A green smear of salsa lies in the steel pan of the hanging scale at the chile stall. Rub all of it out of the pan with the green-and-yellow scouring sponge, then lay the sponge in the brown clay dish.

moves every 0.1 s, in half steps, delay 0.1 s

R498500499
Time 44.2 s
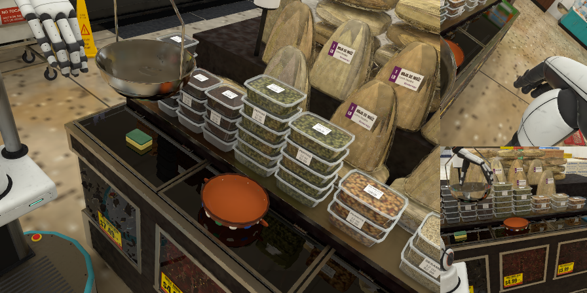C538 R413604459500600500575500434136t521485675i530648677m506649678r482650673l460647646e308601447

R497512501502498501500t500506501i500494501m500494500r500494500l500496502
R496530502501496503500t500511501i500489501m500488500r500488500l500492504
R492554505501492503500t500512501i500488500m500488500r500488500
R489576510501488506500t500512500i500489500m500488500r500488500
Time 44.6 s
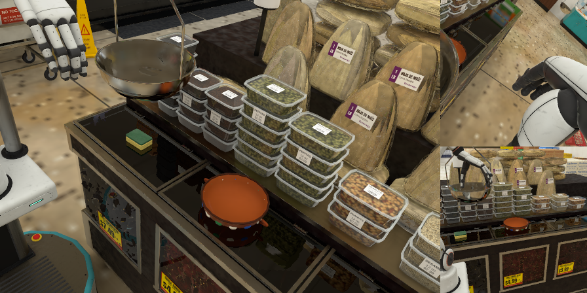C538 R412609460498600500576501435124t521494677i530639678m506640678r482640673l460641649e306602447

R487590513503486507500t500512500i500488500m500488500r500488500l501497502
R488598519501484506500t500501500i500499500m500499500r500494500l501496502
R488600523501484506500t500511501i500493500m500497500r500494500l501492504
R488598526501484506500t500503500i500497500m500497500r500498500l500502499
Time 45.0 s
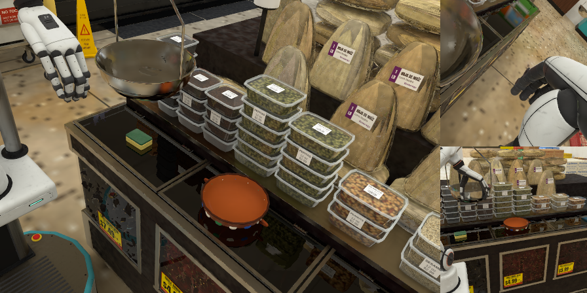C538 R409629464493600501583506445105t521503677i530629678m506631678r482628673l461636651e297605443

R492598528500482504500i500496500m500495500r500497500l499500500
R493596533498480503500t500502500i500497500m500498500r500499500l500497501
R494598539498480503500t501517500i500490500m500495500l500494502
R496594543497480501500t500501500i500501500m500498500l500498501
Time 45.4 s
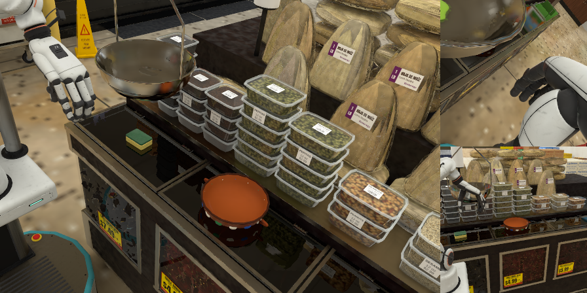C538 R407651471489599498590509457093t522510677i530622678m506626678r482625673l461629654e293608438

R499592547497478501500t500495499i500504500l499501500
R502590553497478498500
R506584561497476498500
R509580568496474495500t500499500
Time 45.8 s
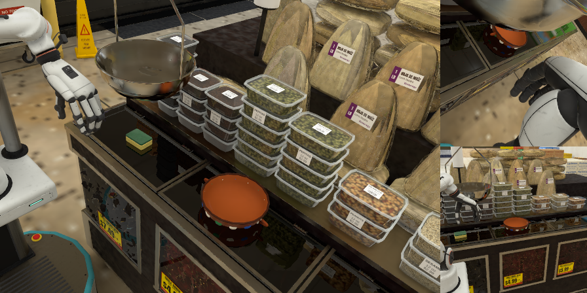C538 R408671481489599493596508472093t522510676i530624678m506624678r482625673l461628655e295608433

R515574574497472493500
R518568576496470491500
R524562582496468491500
R527558584498468489500
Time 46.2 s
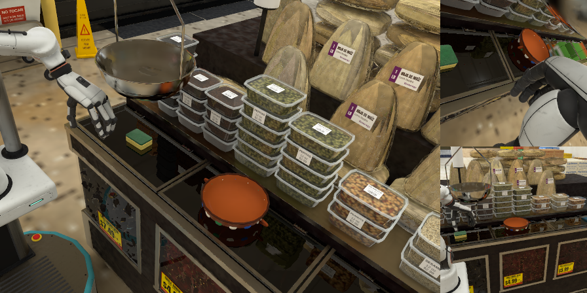C538 R412687497496599486600503493094t522509676i530624678m506624678r482625673l461628655e305605433

R531548582500468488500
R533542578500466488500
R538538574500466488500
R539534573502466489500
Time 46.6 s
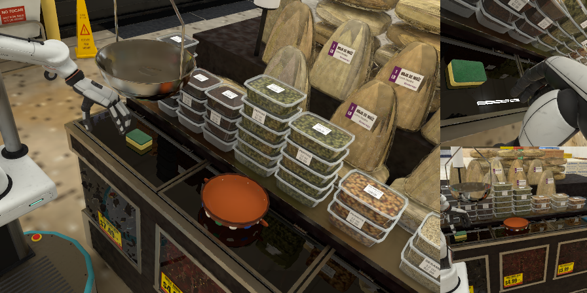C538 R419698514506598483598497518094t522509676i530624678m506624678r482625673l461628655e317600441

R541532569505464489500
R542528565505464489500
R542528560504464490500
R543526559503464492500
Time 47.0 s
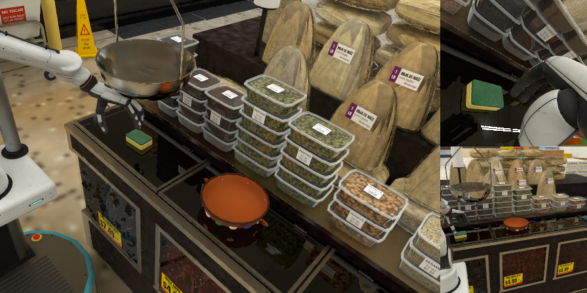C538 R429705529516598486590491543094t522509676i530624678m506624678r482625673l461628655e326598451

R544526554503466492500
R544522547504468493500
R536520537503472495500
R525512523502482497500
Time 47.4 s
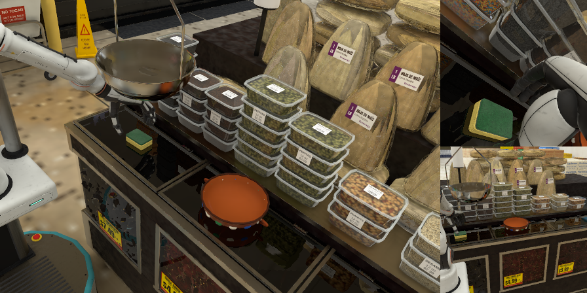C538 R438712541522597491576488563094t522509676i530624678m506624678r482625673l461628655e336598461

R516504512502490497500
R510496504504496498500
hold
hold
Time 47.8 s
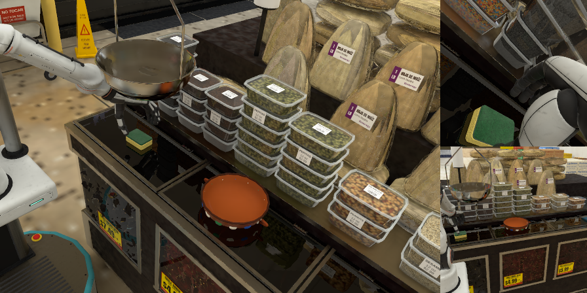C538 R441713544524597494572487568094t522509676i530624678m506624678r482625673l461628655e340598464

hold
hold
R499498497
R498496496
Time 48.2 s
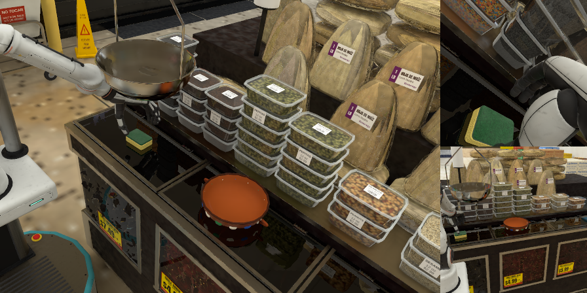C538 R441713543524597494572486568094t522509676i530624678m506624678r482625673l461628655e340598464

hold
hold
hold
R494508494496500502500
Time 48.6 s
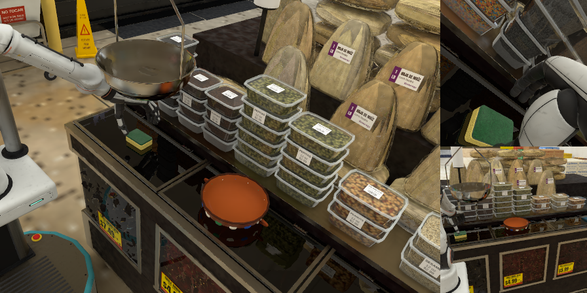C538 R441713543524597494572486568094t522509676i530624678m506624678r482625673l461628655e339598464

R491516492494500506500
R493524496493500507500
R500528500493500507500
R502534501
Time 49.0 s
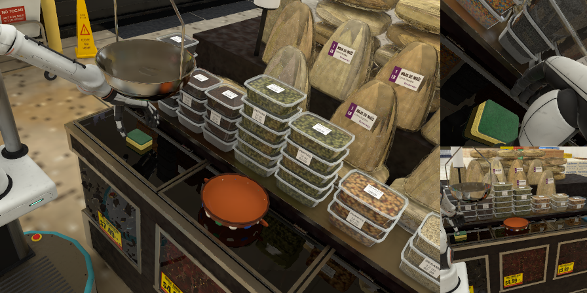C538 R440717542520597490572492569094t522509676i530624678m506624678r482625673l461628655e341599465

R502536501498500503500
R500532500
R501526498
R498516496
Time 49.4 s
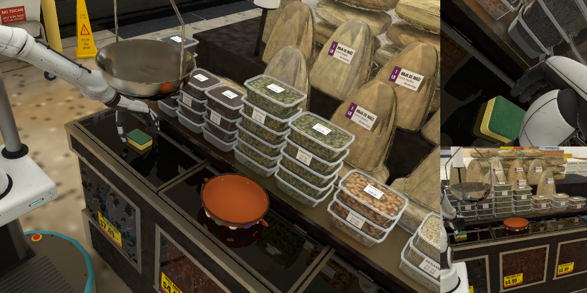C538 R440724543518598488572495569094t522509676i530624678m506624678r482625673l461628655e346600469

hold
hold
Rt500504500i500498500m500497500r500497500l500498500
Rt500509500i500492500m500492500r500492500l500492500
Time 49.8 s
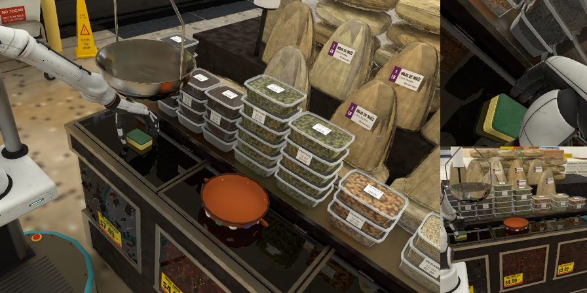C538 R440726543518598488572495569094t522509676i530624678m506624678r482625673l461628655e347600470

Rt500513500i500488500m500488500r500488500l500488500
Rt500512500i500489500m500488500r500488500l500488500
Rt500510500i500488500m500488500r500488500l500488500
Rt500509500i500488500m500488500r500488500l500489500
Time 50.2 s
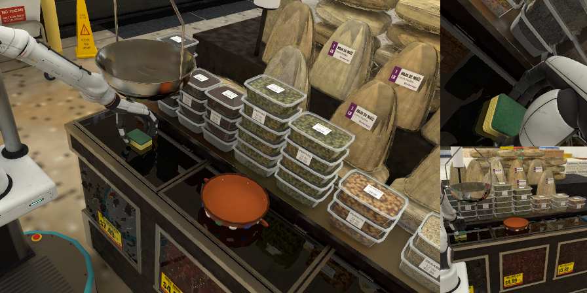C538 R440726543518598488572495569066t522523677i530611678m506610678r482611673l461613655e347600470

Rt499509500i500494500m500495500r500495500l500495500
Rt499503500i500499500m500499500r500495500l500496500
Rt500504499i500496499m500497499r500493500l500495500
Rt500509498i500492499m500495499l500494500
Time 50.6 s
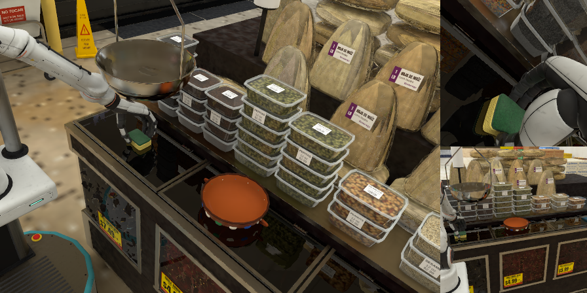C538 R440726543518598488572495569056t521526677i530604678m506605678r482603673l461604655e347600470

Rt501513498i500491499m500494499
Rt500512498i500493499m500495499r500496500
Rt500511498i500493499m500495499r500496500l500498500
Rt500510499m500495499r500496499l500497500
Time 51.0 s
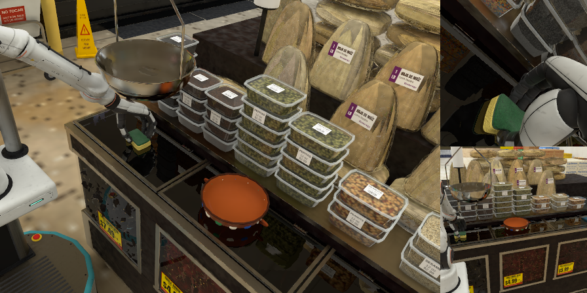C538 R440726543518598488572495569046t522532676i530598678m506600678r482597673l461599655e347600470

Rt500510499i500494499r500496499
R499494497t500508499m500496499l500498500
R496474495501500498500t499506499r500496500l500498500
R490450489502500497500t499504500i500497500m500497500l500498500
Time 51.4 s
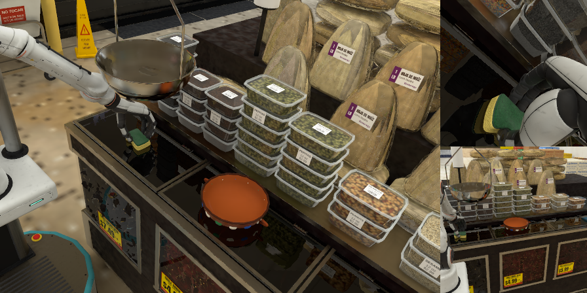C538 R440725543518598488572495569041t523534676i530596678m505598677r482595673l461596655e347600470

R480440480506500494500t499502500
R474442474510500492500r500497500l500498500
R483466482
R494490494t499504500
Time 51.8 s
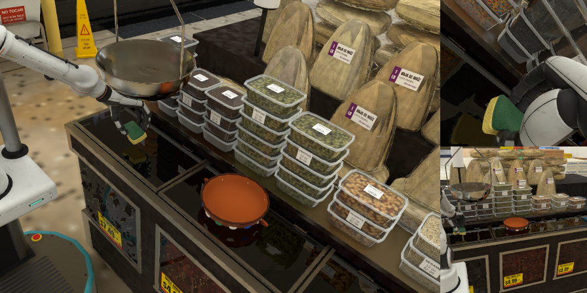C538 R436713539523597494572487569044t522531677i530596678m505597678r482592673l461593655e336598461

hold
Rt499504499i500498500
Rr501497499l500499500
hold
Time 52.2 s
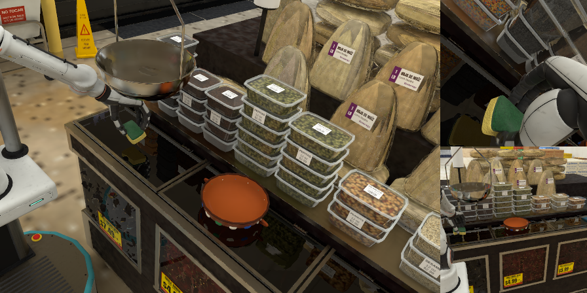C538 R436713539523597493572488569046t522529677i530596678m505597678r482592673l461593655e335598460

R498498496
R486492484496504502500
R469482466494506506500
R452470448492506509500
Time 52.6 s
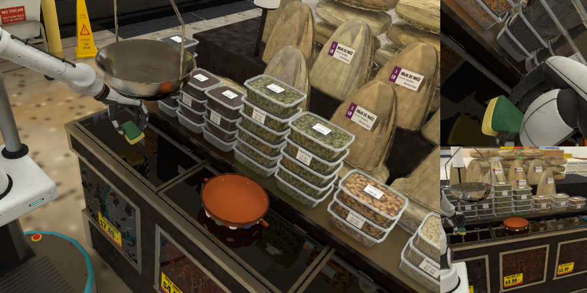C538 R434712537521597491573490567047t522529677i530596679m505596678r482590673l460592655e334598459

R440462433489508514500
R438456427486510515500
R435454423486510515500
R439450425488508516500
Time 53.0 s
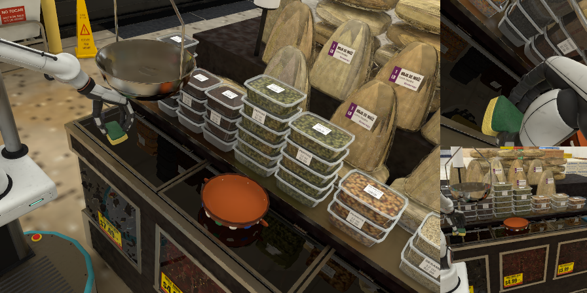C538 R421704522512598483578501563047t522528677i530596679m505596678r482590673l460592655e321599448

R441446425488508516500
R444442424488508516500
R449440424489508514500
R453432425490508512500
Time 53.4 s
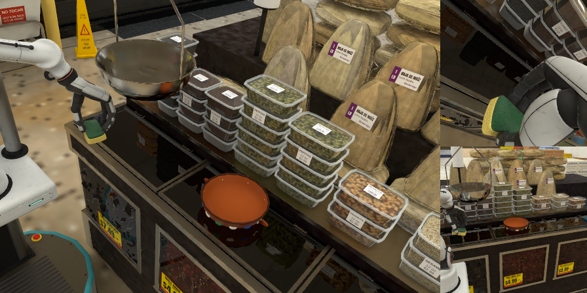C538 R408692506502597476581513558047t522528677i530596679m505596678r482590673l460592655e306604436

R458428425490506512500
R461422427491504511500
R466420431492504509500
R474414433493504507500
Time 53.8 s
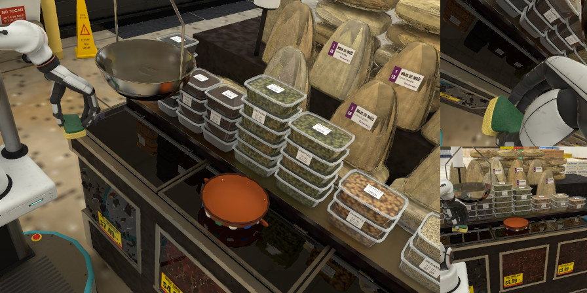C538 R398677491495596472582520554047t522528677i530596679m505596678r482590673l460592655e293611430

R482408436
R490402441496500502500
R497398448498500499500
R506396457499498497500
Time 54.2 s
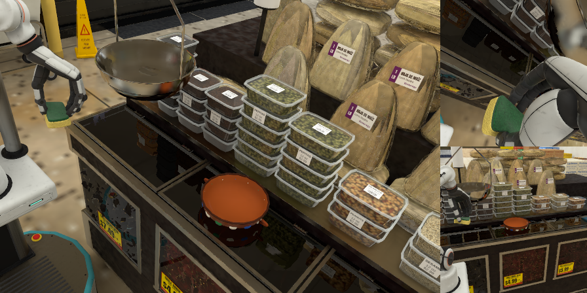C538 R394657478494595471582522553047t522528677i530596679m505596678r482590673l460592655e284614435

R515394462502496494500
R527396472504496490500
R536396480505494489500
R545400493509492487500
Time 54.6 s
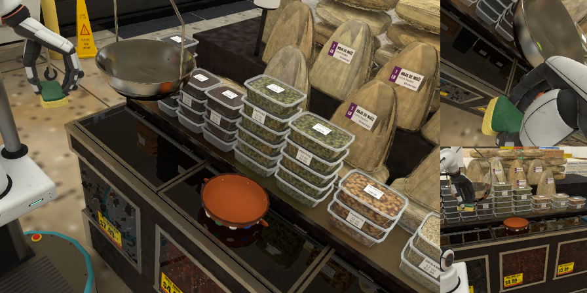C538 R398634472501597474581515557047t522528677i530596679m505596678r482590673l460592655e283612445

R553406503510492485500
R562416514511494483500
R571426526512494481500
R578444538514494483500
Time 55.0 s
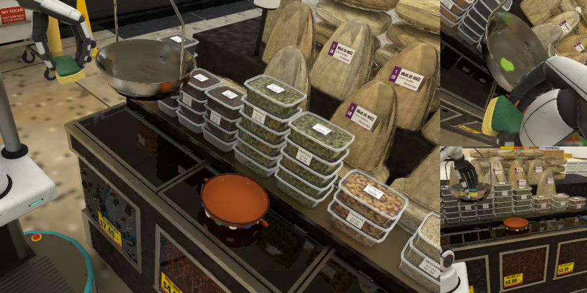C538 R409616474511597481579503562047t522528677i530596679m505596678r482590673l460592655e292606452

R582458546515494481500
R586480555514496483500
R583498563510498485500
R581520566508500488500
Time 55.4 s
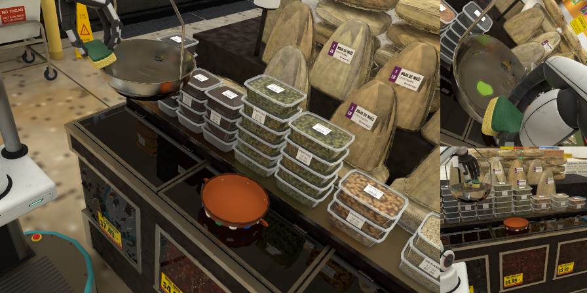C538 R429607486524597491575487564047t522528677i530596679m505596678r482590673l460592655e304602453

R576536567506504490500
R571550567505504492500
R566556568505504492500
R564562567506504494500
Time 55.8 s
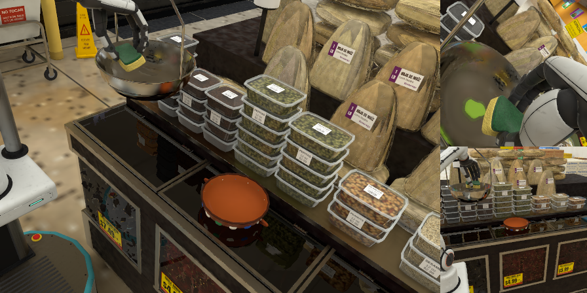C538 R446615500529596493576482562047t522528677i530596679m505596678r482590673l460592655e314599451

R562562566506504494500
R560562562505504492500
R557562560506504490500
R546550551505502492500
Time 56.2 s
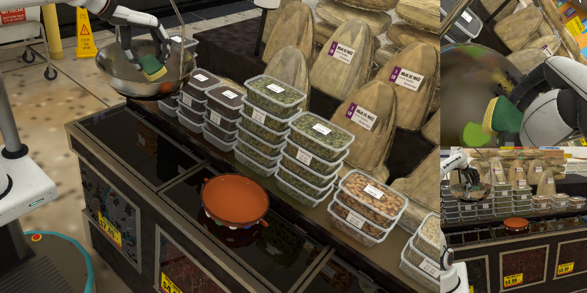C538 R460629514532595494577478559047t522528677i530596679m505596678r482590673l460592655e324598453

R536538537504502493500
R519520522
hold
R500498500502500497500
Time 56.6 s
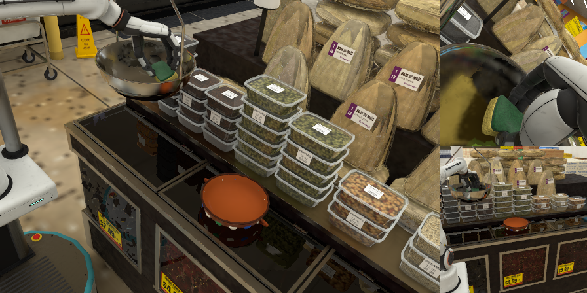C538 R467636521534594496578474558047t522528677i530596679m505596678r482590673l460592655e330598456

R499498497
hold
hold
hold
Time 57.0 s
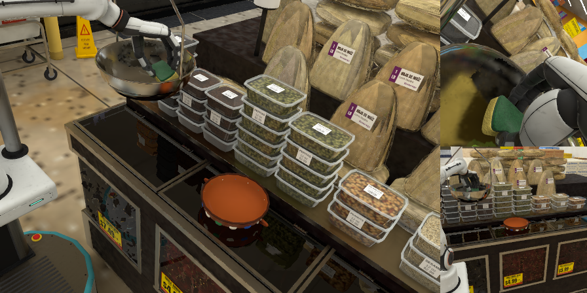C538 R467636522535593496577473557047t522528677i530596679m505596678r482590673l460592655e330598456

R500512504505500496500
R501526510508500491500
R500534507
R499532502
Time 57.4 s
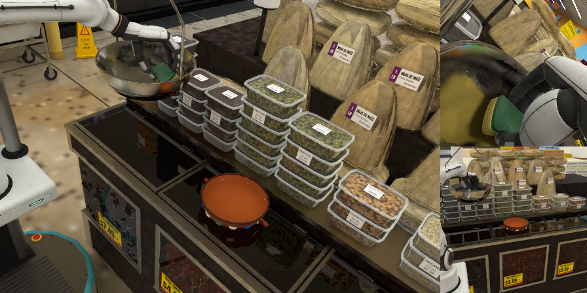C538 R467639523539592499576468556047t522528677i530596679m505596678r482590673l460592655e328598455

R494524494497500505500
R489514488494498513500
R485510486490498515500
R484506485490500515500
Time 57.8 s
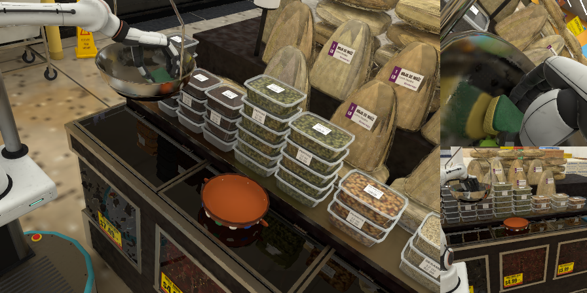C538 R466644522534594497577474558046t522529677i530596679m505596678r482590673l460592655e328598455

R483506486491500513500
R484504485491500513500
R484504485491500513500
R484502485492502512500
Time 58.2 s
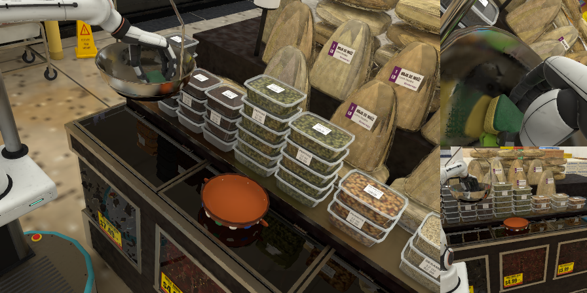C538 R462645519525596491579485559046t522530677i530597679m505596678r482591673l460592655e331598456

R482502484494502510500
R481502485496500507500
R482504484497500505500
R480504483498500506500
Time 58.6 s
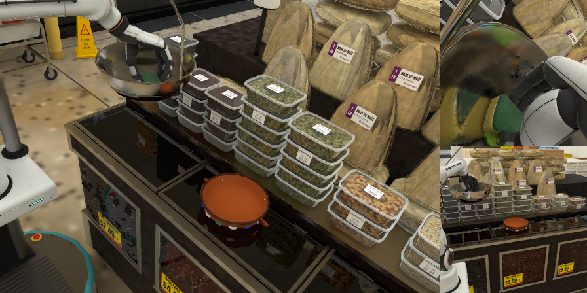C538 R458645516519597487580493560046t522529677i530597679m505596678r482591673l460592655e331598456

R479502482
R477502480
R479502482497500501500
R479502484496500502500
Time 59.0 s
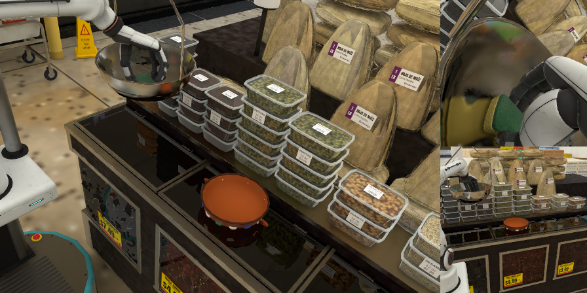C538 R454645513517598486580494560046t522529677i530597679m505596678r482591673l460592655e327598455

R479500484495500504500
R482500484496500507500
R500502486496500502500
R518502487497500498500
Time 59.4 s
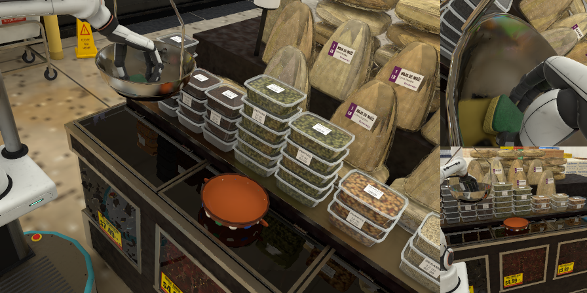C538 R450645510515598483580498560046t522529677i530596679m505596678r482591673l460592655e325598454

R531502496499500494500
R536502507502502494500
R536502518504502493500
R528500527507500493500
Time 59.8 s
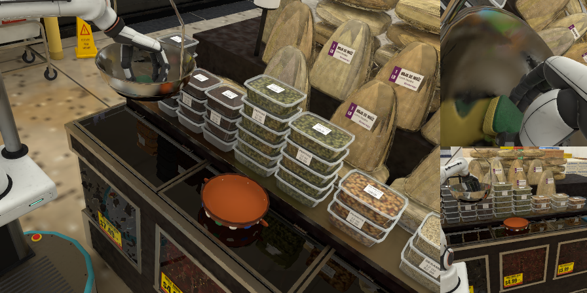C538 R457645510518597483580496559046t522528677i530596679m505596678r482591673l460592655e328598455

R516500531508498495500
R501500532507500500500
R484502525505500503500
R469502516504500505500
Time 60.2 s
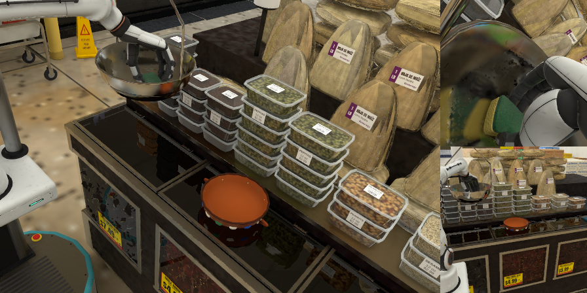C538 R459645517519597487580492559046t521528677i530596679m505596678r482591673l460592655e332598457

R458500499501500506500
R452500486498500506500
R456500472495500508500
R464500463494500510500
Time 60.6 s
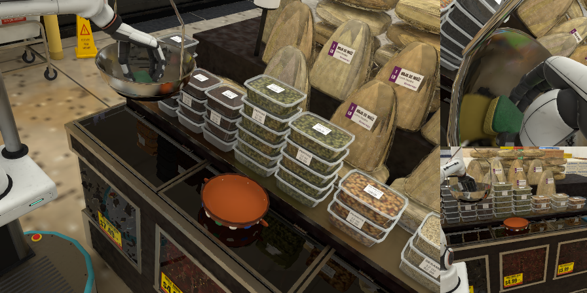C538 R451645517515598487580495559046t521528677i530596679m505596678r482591673l460592655e328598455

R482500458491500511500
R498500458488500507500
R516502468489500498500
R530502476492500490500
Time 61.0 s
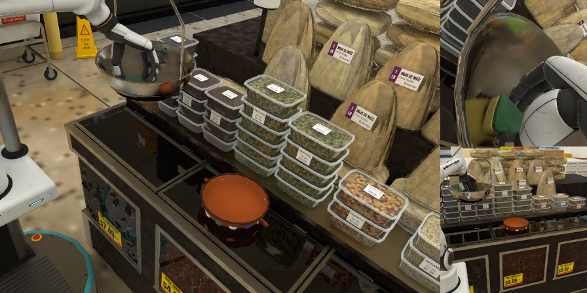C538 R448645509511597480580503560046t522528677i530596679m505596678r482591673l460592655e326598454

R540502490499500487500
R543502506504500486500
R542502524506500490500
R534502536510500492500
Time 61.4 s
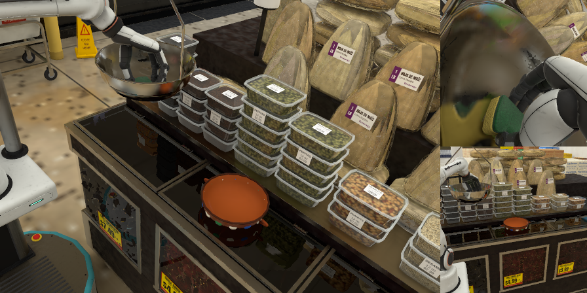C538 R456645508519596480580497560046t522528677i530596679m505596678r482591673l460592655e327598455

R518502542512498496500
R499500542512498500500
R477500533510500504500
R460502522506500506500
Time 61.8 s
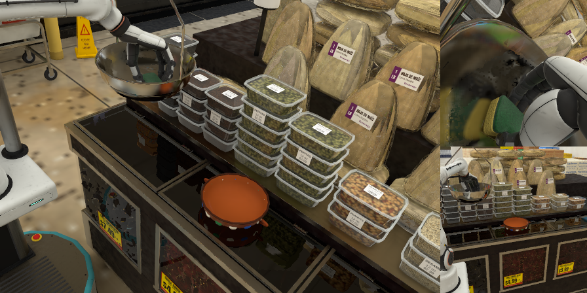C538 R460645516520597486580492560046t521528677i530596679m505596678r482591673l460592655e331598457

R448500503502500508500
R446500484500500512500
R452498467495500516500
R464498456488500519500
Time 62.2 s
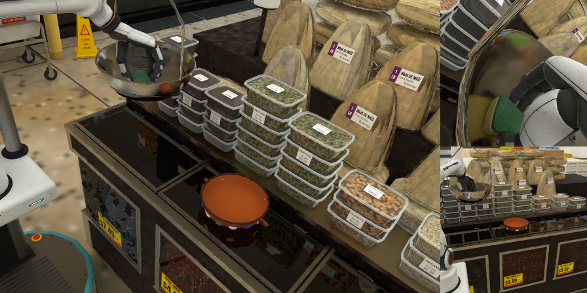C538 R449645517513598487580497560046t521528677i530596679m505596678r482591673l460592655e327598454

R482500450483500515500
R496496455482500510500
R502474468488500504500
R501444479496500500500
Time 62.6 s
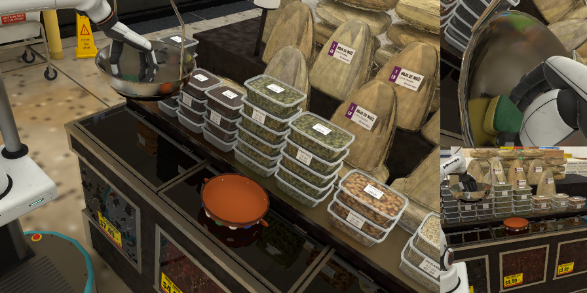C538 R445644508505597478580509559046t522529677i530596679m505596678r482591673l460592655e327598455

R500422478502500494500
R499412471505500492500
R504410460508500491500
R507418452509500489500
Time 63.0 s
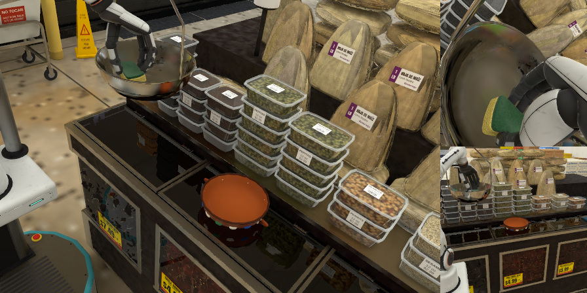C538 R445627502509597479580505560047t522529677i530596679m505596678r482590673l460592655e327598455

R512432448508500488500
R511450453506502490500
R507474471
hold
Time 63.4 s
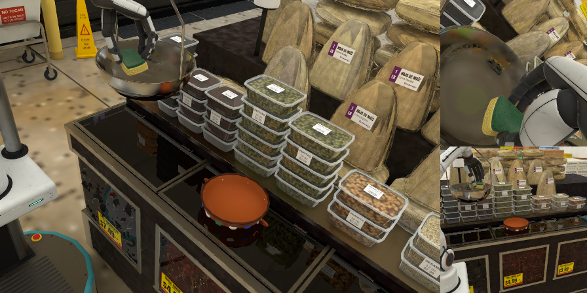C538 R448614493516597485580496559047t522529677i530596679m505596678r482590673l460592655e325598455

hold
hold
hold
hold
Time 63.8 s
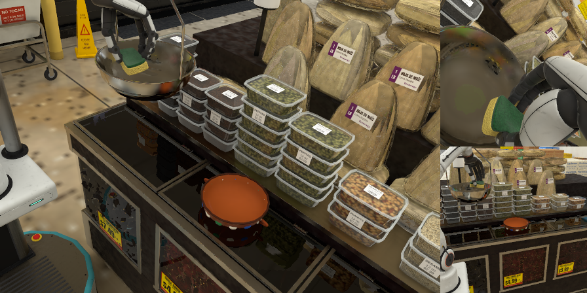C538 R448613493516597484581496559047t522529677i530596679m505596678r482590673l460592655e326598455

hold
R498500496
hold
hold
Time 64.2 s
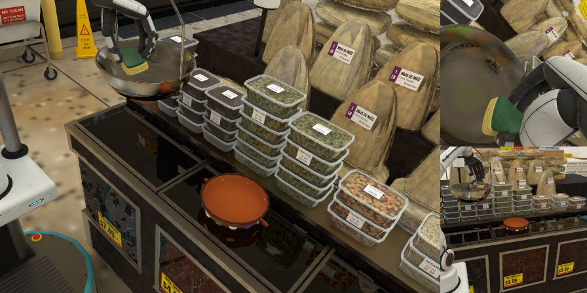C538 R448614492516597484581496559047t522529677i530596679m505596678r482590673l460592655e326598455

hold
R505486474502500497500
R516474449503498495500
R530468424506498494500
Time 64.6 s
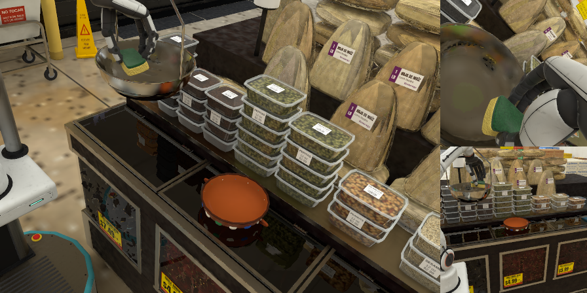C538 R449612489518597485580495559047t522529677i530596679m505596678r482590673l460592655e325598455

R541472414506500494500
R551482409504500493500
R556496412503500495500
R562516421502500497500
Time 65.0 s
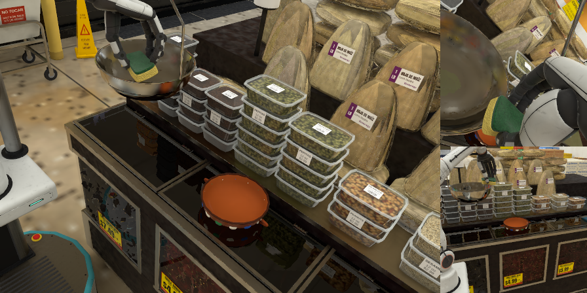C538 R457607474522597489579489560047t522529677i530596679m505596678r482590673l460592655e331598456

R566534431502500497500
R568554446502498497500
R565568458500498496500
R561576472500498496500
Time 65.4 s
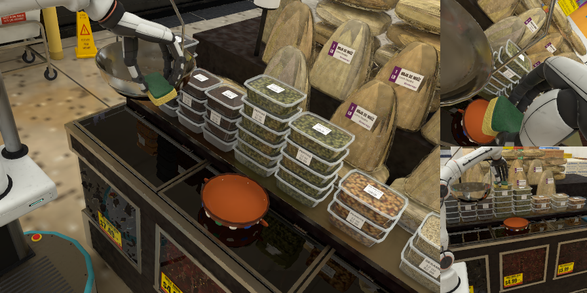C538 R474616458524597492578486561047t522529677i530596679m505596678r482590673l460592655e342598455

R557582482
R556586491501498498500
R555588495501496498500
R553588498
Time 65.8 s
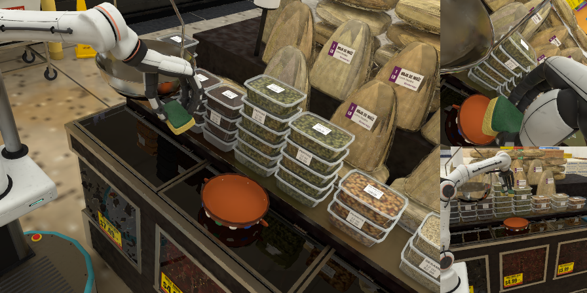C538 R487634454524597493577485562047t522529677i530596679m505596678r482590673l460592655e349600453

R552590500
R552588505
R552586505
R555590507499502497500
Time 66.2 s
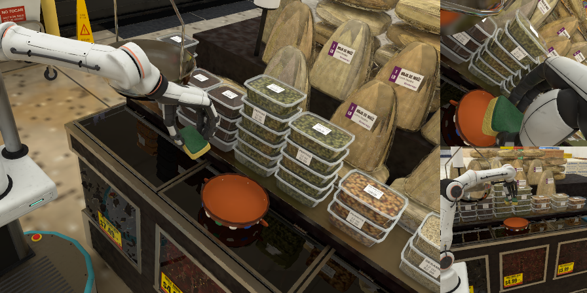C538 R499653453525597494577485562047t522529677i530596679m505596678r482590673l460592655e359602451

R555588507
R554586508498504499500
R553584510498504499500
R554586516500504500500
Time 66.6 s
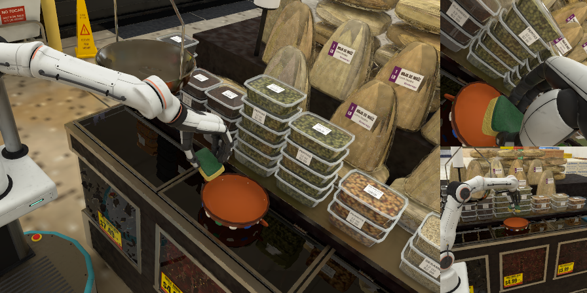C538 R512673454524597492578486561047t522529677i530596679m505596678r482590673l460592655e370607450

R556586517498506499500
R554584520498506499500
R551584523498508499500
R552584526497508501500
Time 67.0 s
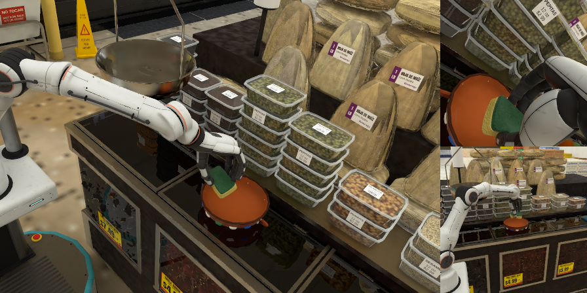C538 R524692456522597491581487557047t522529677i530596679m505596678r482590673l460592655e384615450

R551580528497508501500
R542568527498506499500
R530550524498506499500
R515526517
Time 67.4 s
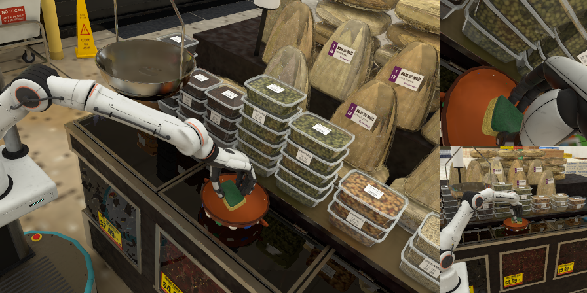C538 R535708460519597488584490553047t522529677i530596679m505596678r482590673l460592655e396625452

hold
hold
hold
hold
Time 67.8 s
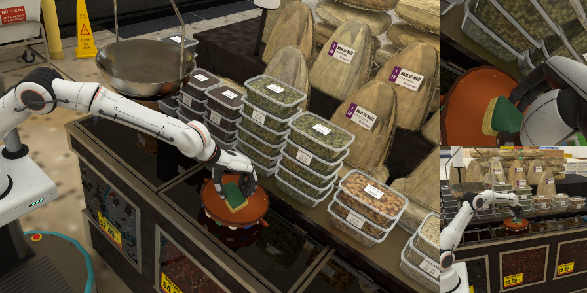C538 R536710462519597487585490552047t522529677i530596679m505596678r482590673l460592655e398628453

hold
R498496503
R497494505
hold
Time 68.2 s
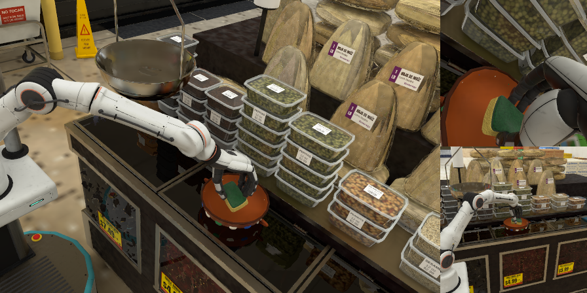C538 R537710462520597487585490552047t522529677i530596679m505596678r482590673l460592655e398628453

hold
hold
R501516503499500502500
R504536505497500505500
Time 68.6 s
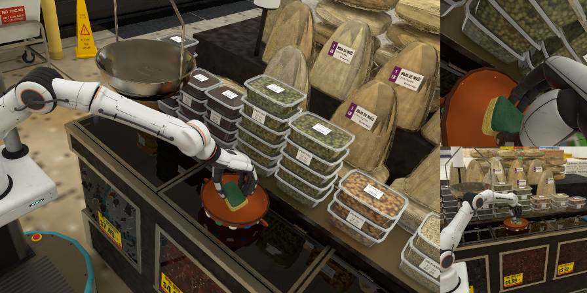C538 R536710462520597487585490552047t522529677i530596679m505596678r482590673l460592655e398628453

R506552506496500507500
R507548504
R502540504499500502500
R499530502
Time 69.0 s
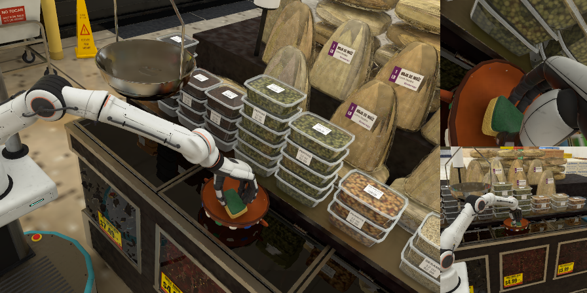C538 R538722463515598485585494552047t522529677i530596679m505596678r482590673l460592655e402633454

R497516501
hold
hold
Rt500504500i500499499m500499500r500501500l500502500
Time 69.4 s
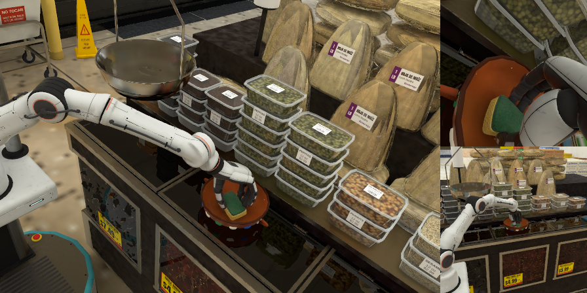C538 R538724464515598485585495552047t522529677i530596679m505596678r482590673l460592655e403635454

Rt499500500i500505500m500505500r500509500l500510501
Rt500496500i500512500m500512500r500517500l500517501
Rt500495500i500512500m500512500r500517499l501517500
Rt500496499i500509499m501510499r500513499l501512499
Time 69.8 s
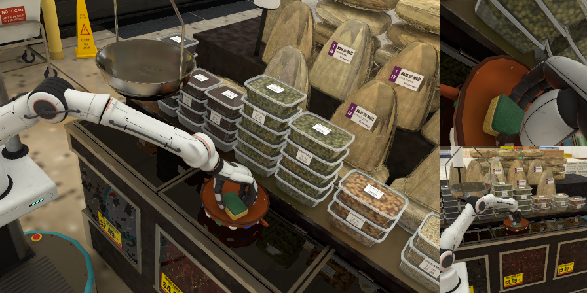C538 R538725464515598485585495552056t521525677i530603679m505603678r482601673l460602656e403635454

Ri500504500m500504500r500508499l500506499
Ri500501500m500501500r500501500
hold
R497484498t500495501i500505500m500504500r500503501l500505500
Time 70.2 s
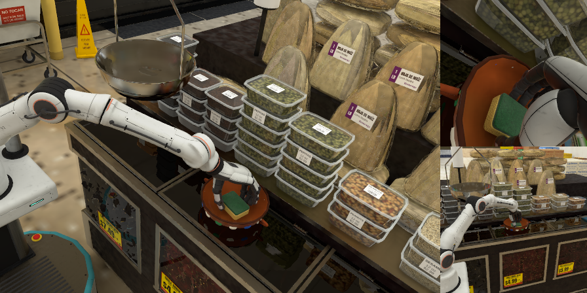C538 R538725464515598485585495552069t521522676i530611678m506612678r482613672l461614655e403635454

R495466497t500490501i500510500m500510500r500510500l500511500
R490442496t500486500i500515500m500515500r500514500l500514499
R482424491
R472414484
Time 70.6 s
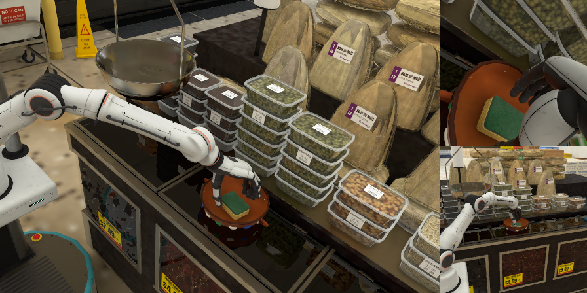C538 R537717463515598485585494552094t521509677i530625678m505624678r482625673l460628654e402632454

R458418476
R448430469
R443442463
R445460467
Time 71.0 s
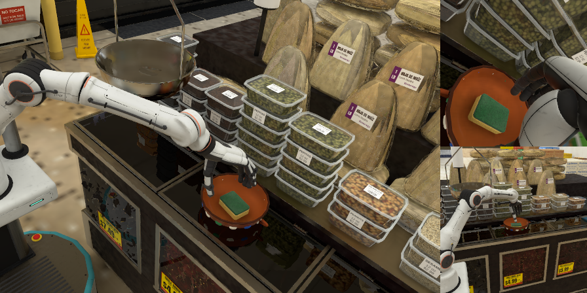C538 R530702458516598485585494552100t521506676i530627678m505627678r482627673l461630654e392622453

R453476473
R467488481
hold
hold
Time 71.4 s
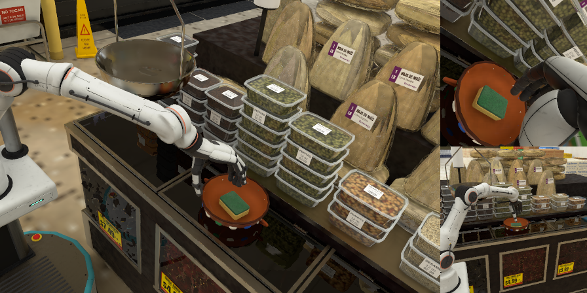C538 R520696453516598485585494552100t521506676i530627678m505627678r482627673l461630654e383615451

hold
R497498498
hold
hold
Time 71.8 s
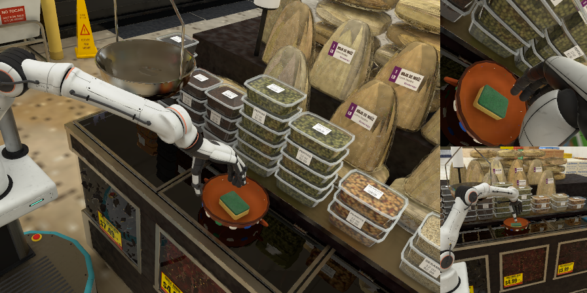C538 R520696453515598485585495552100t521506676i530627678m505627678r482627673l461630654e384615451

hold
hold
hold
hold
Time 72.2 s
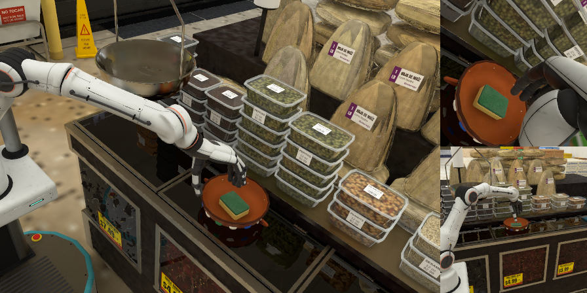C538 R520696452515598485585495552100t521506676i530627678m505627678r482627673l461630654e384615451

hold
hold
hold
hold
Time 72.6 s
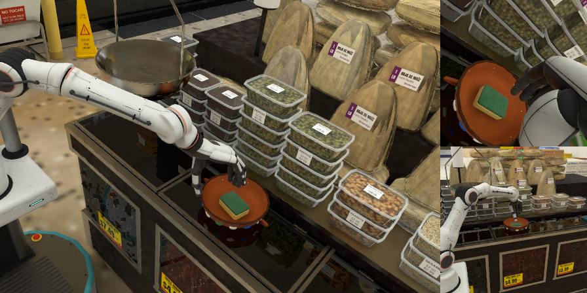C538 R520696452515598485585495552100t521506676i530627678m505627678r482627673l461630654e384615451

hold
hold
hold
hold
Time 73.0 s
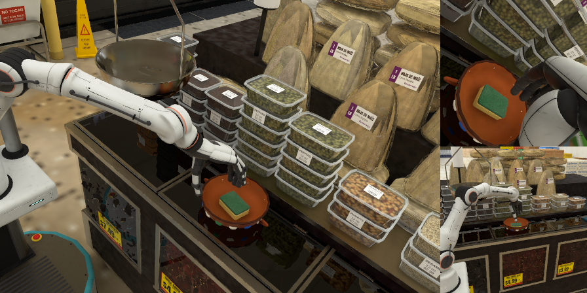C538 R520696452515598485585495552100t521506676i530627678m505627678r482627673l461630654e384615451

done
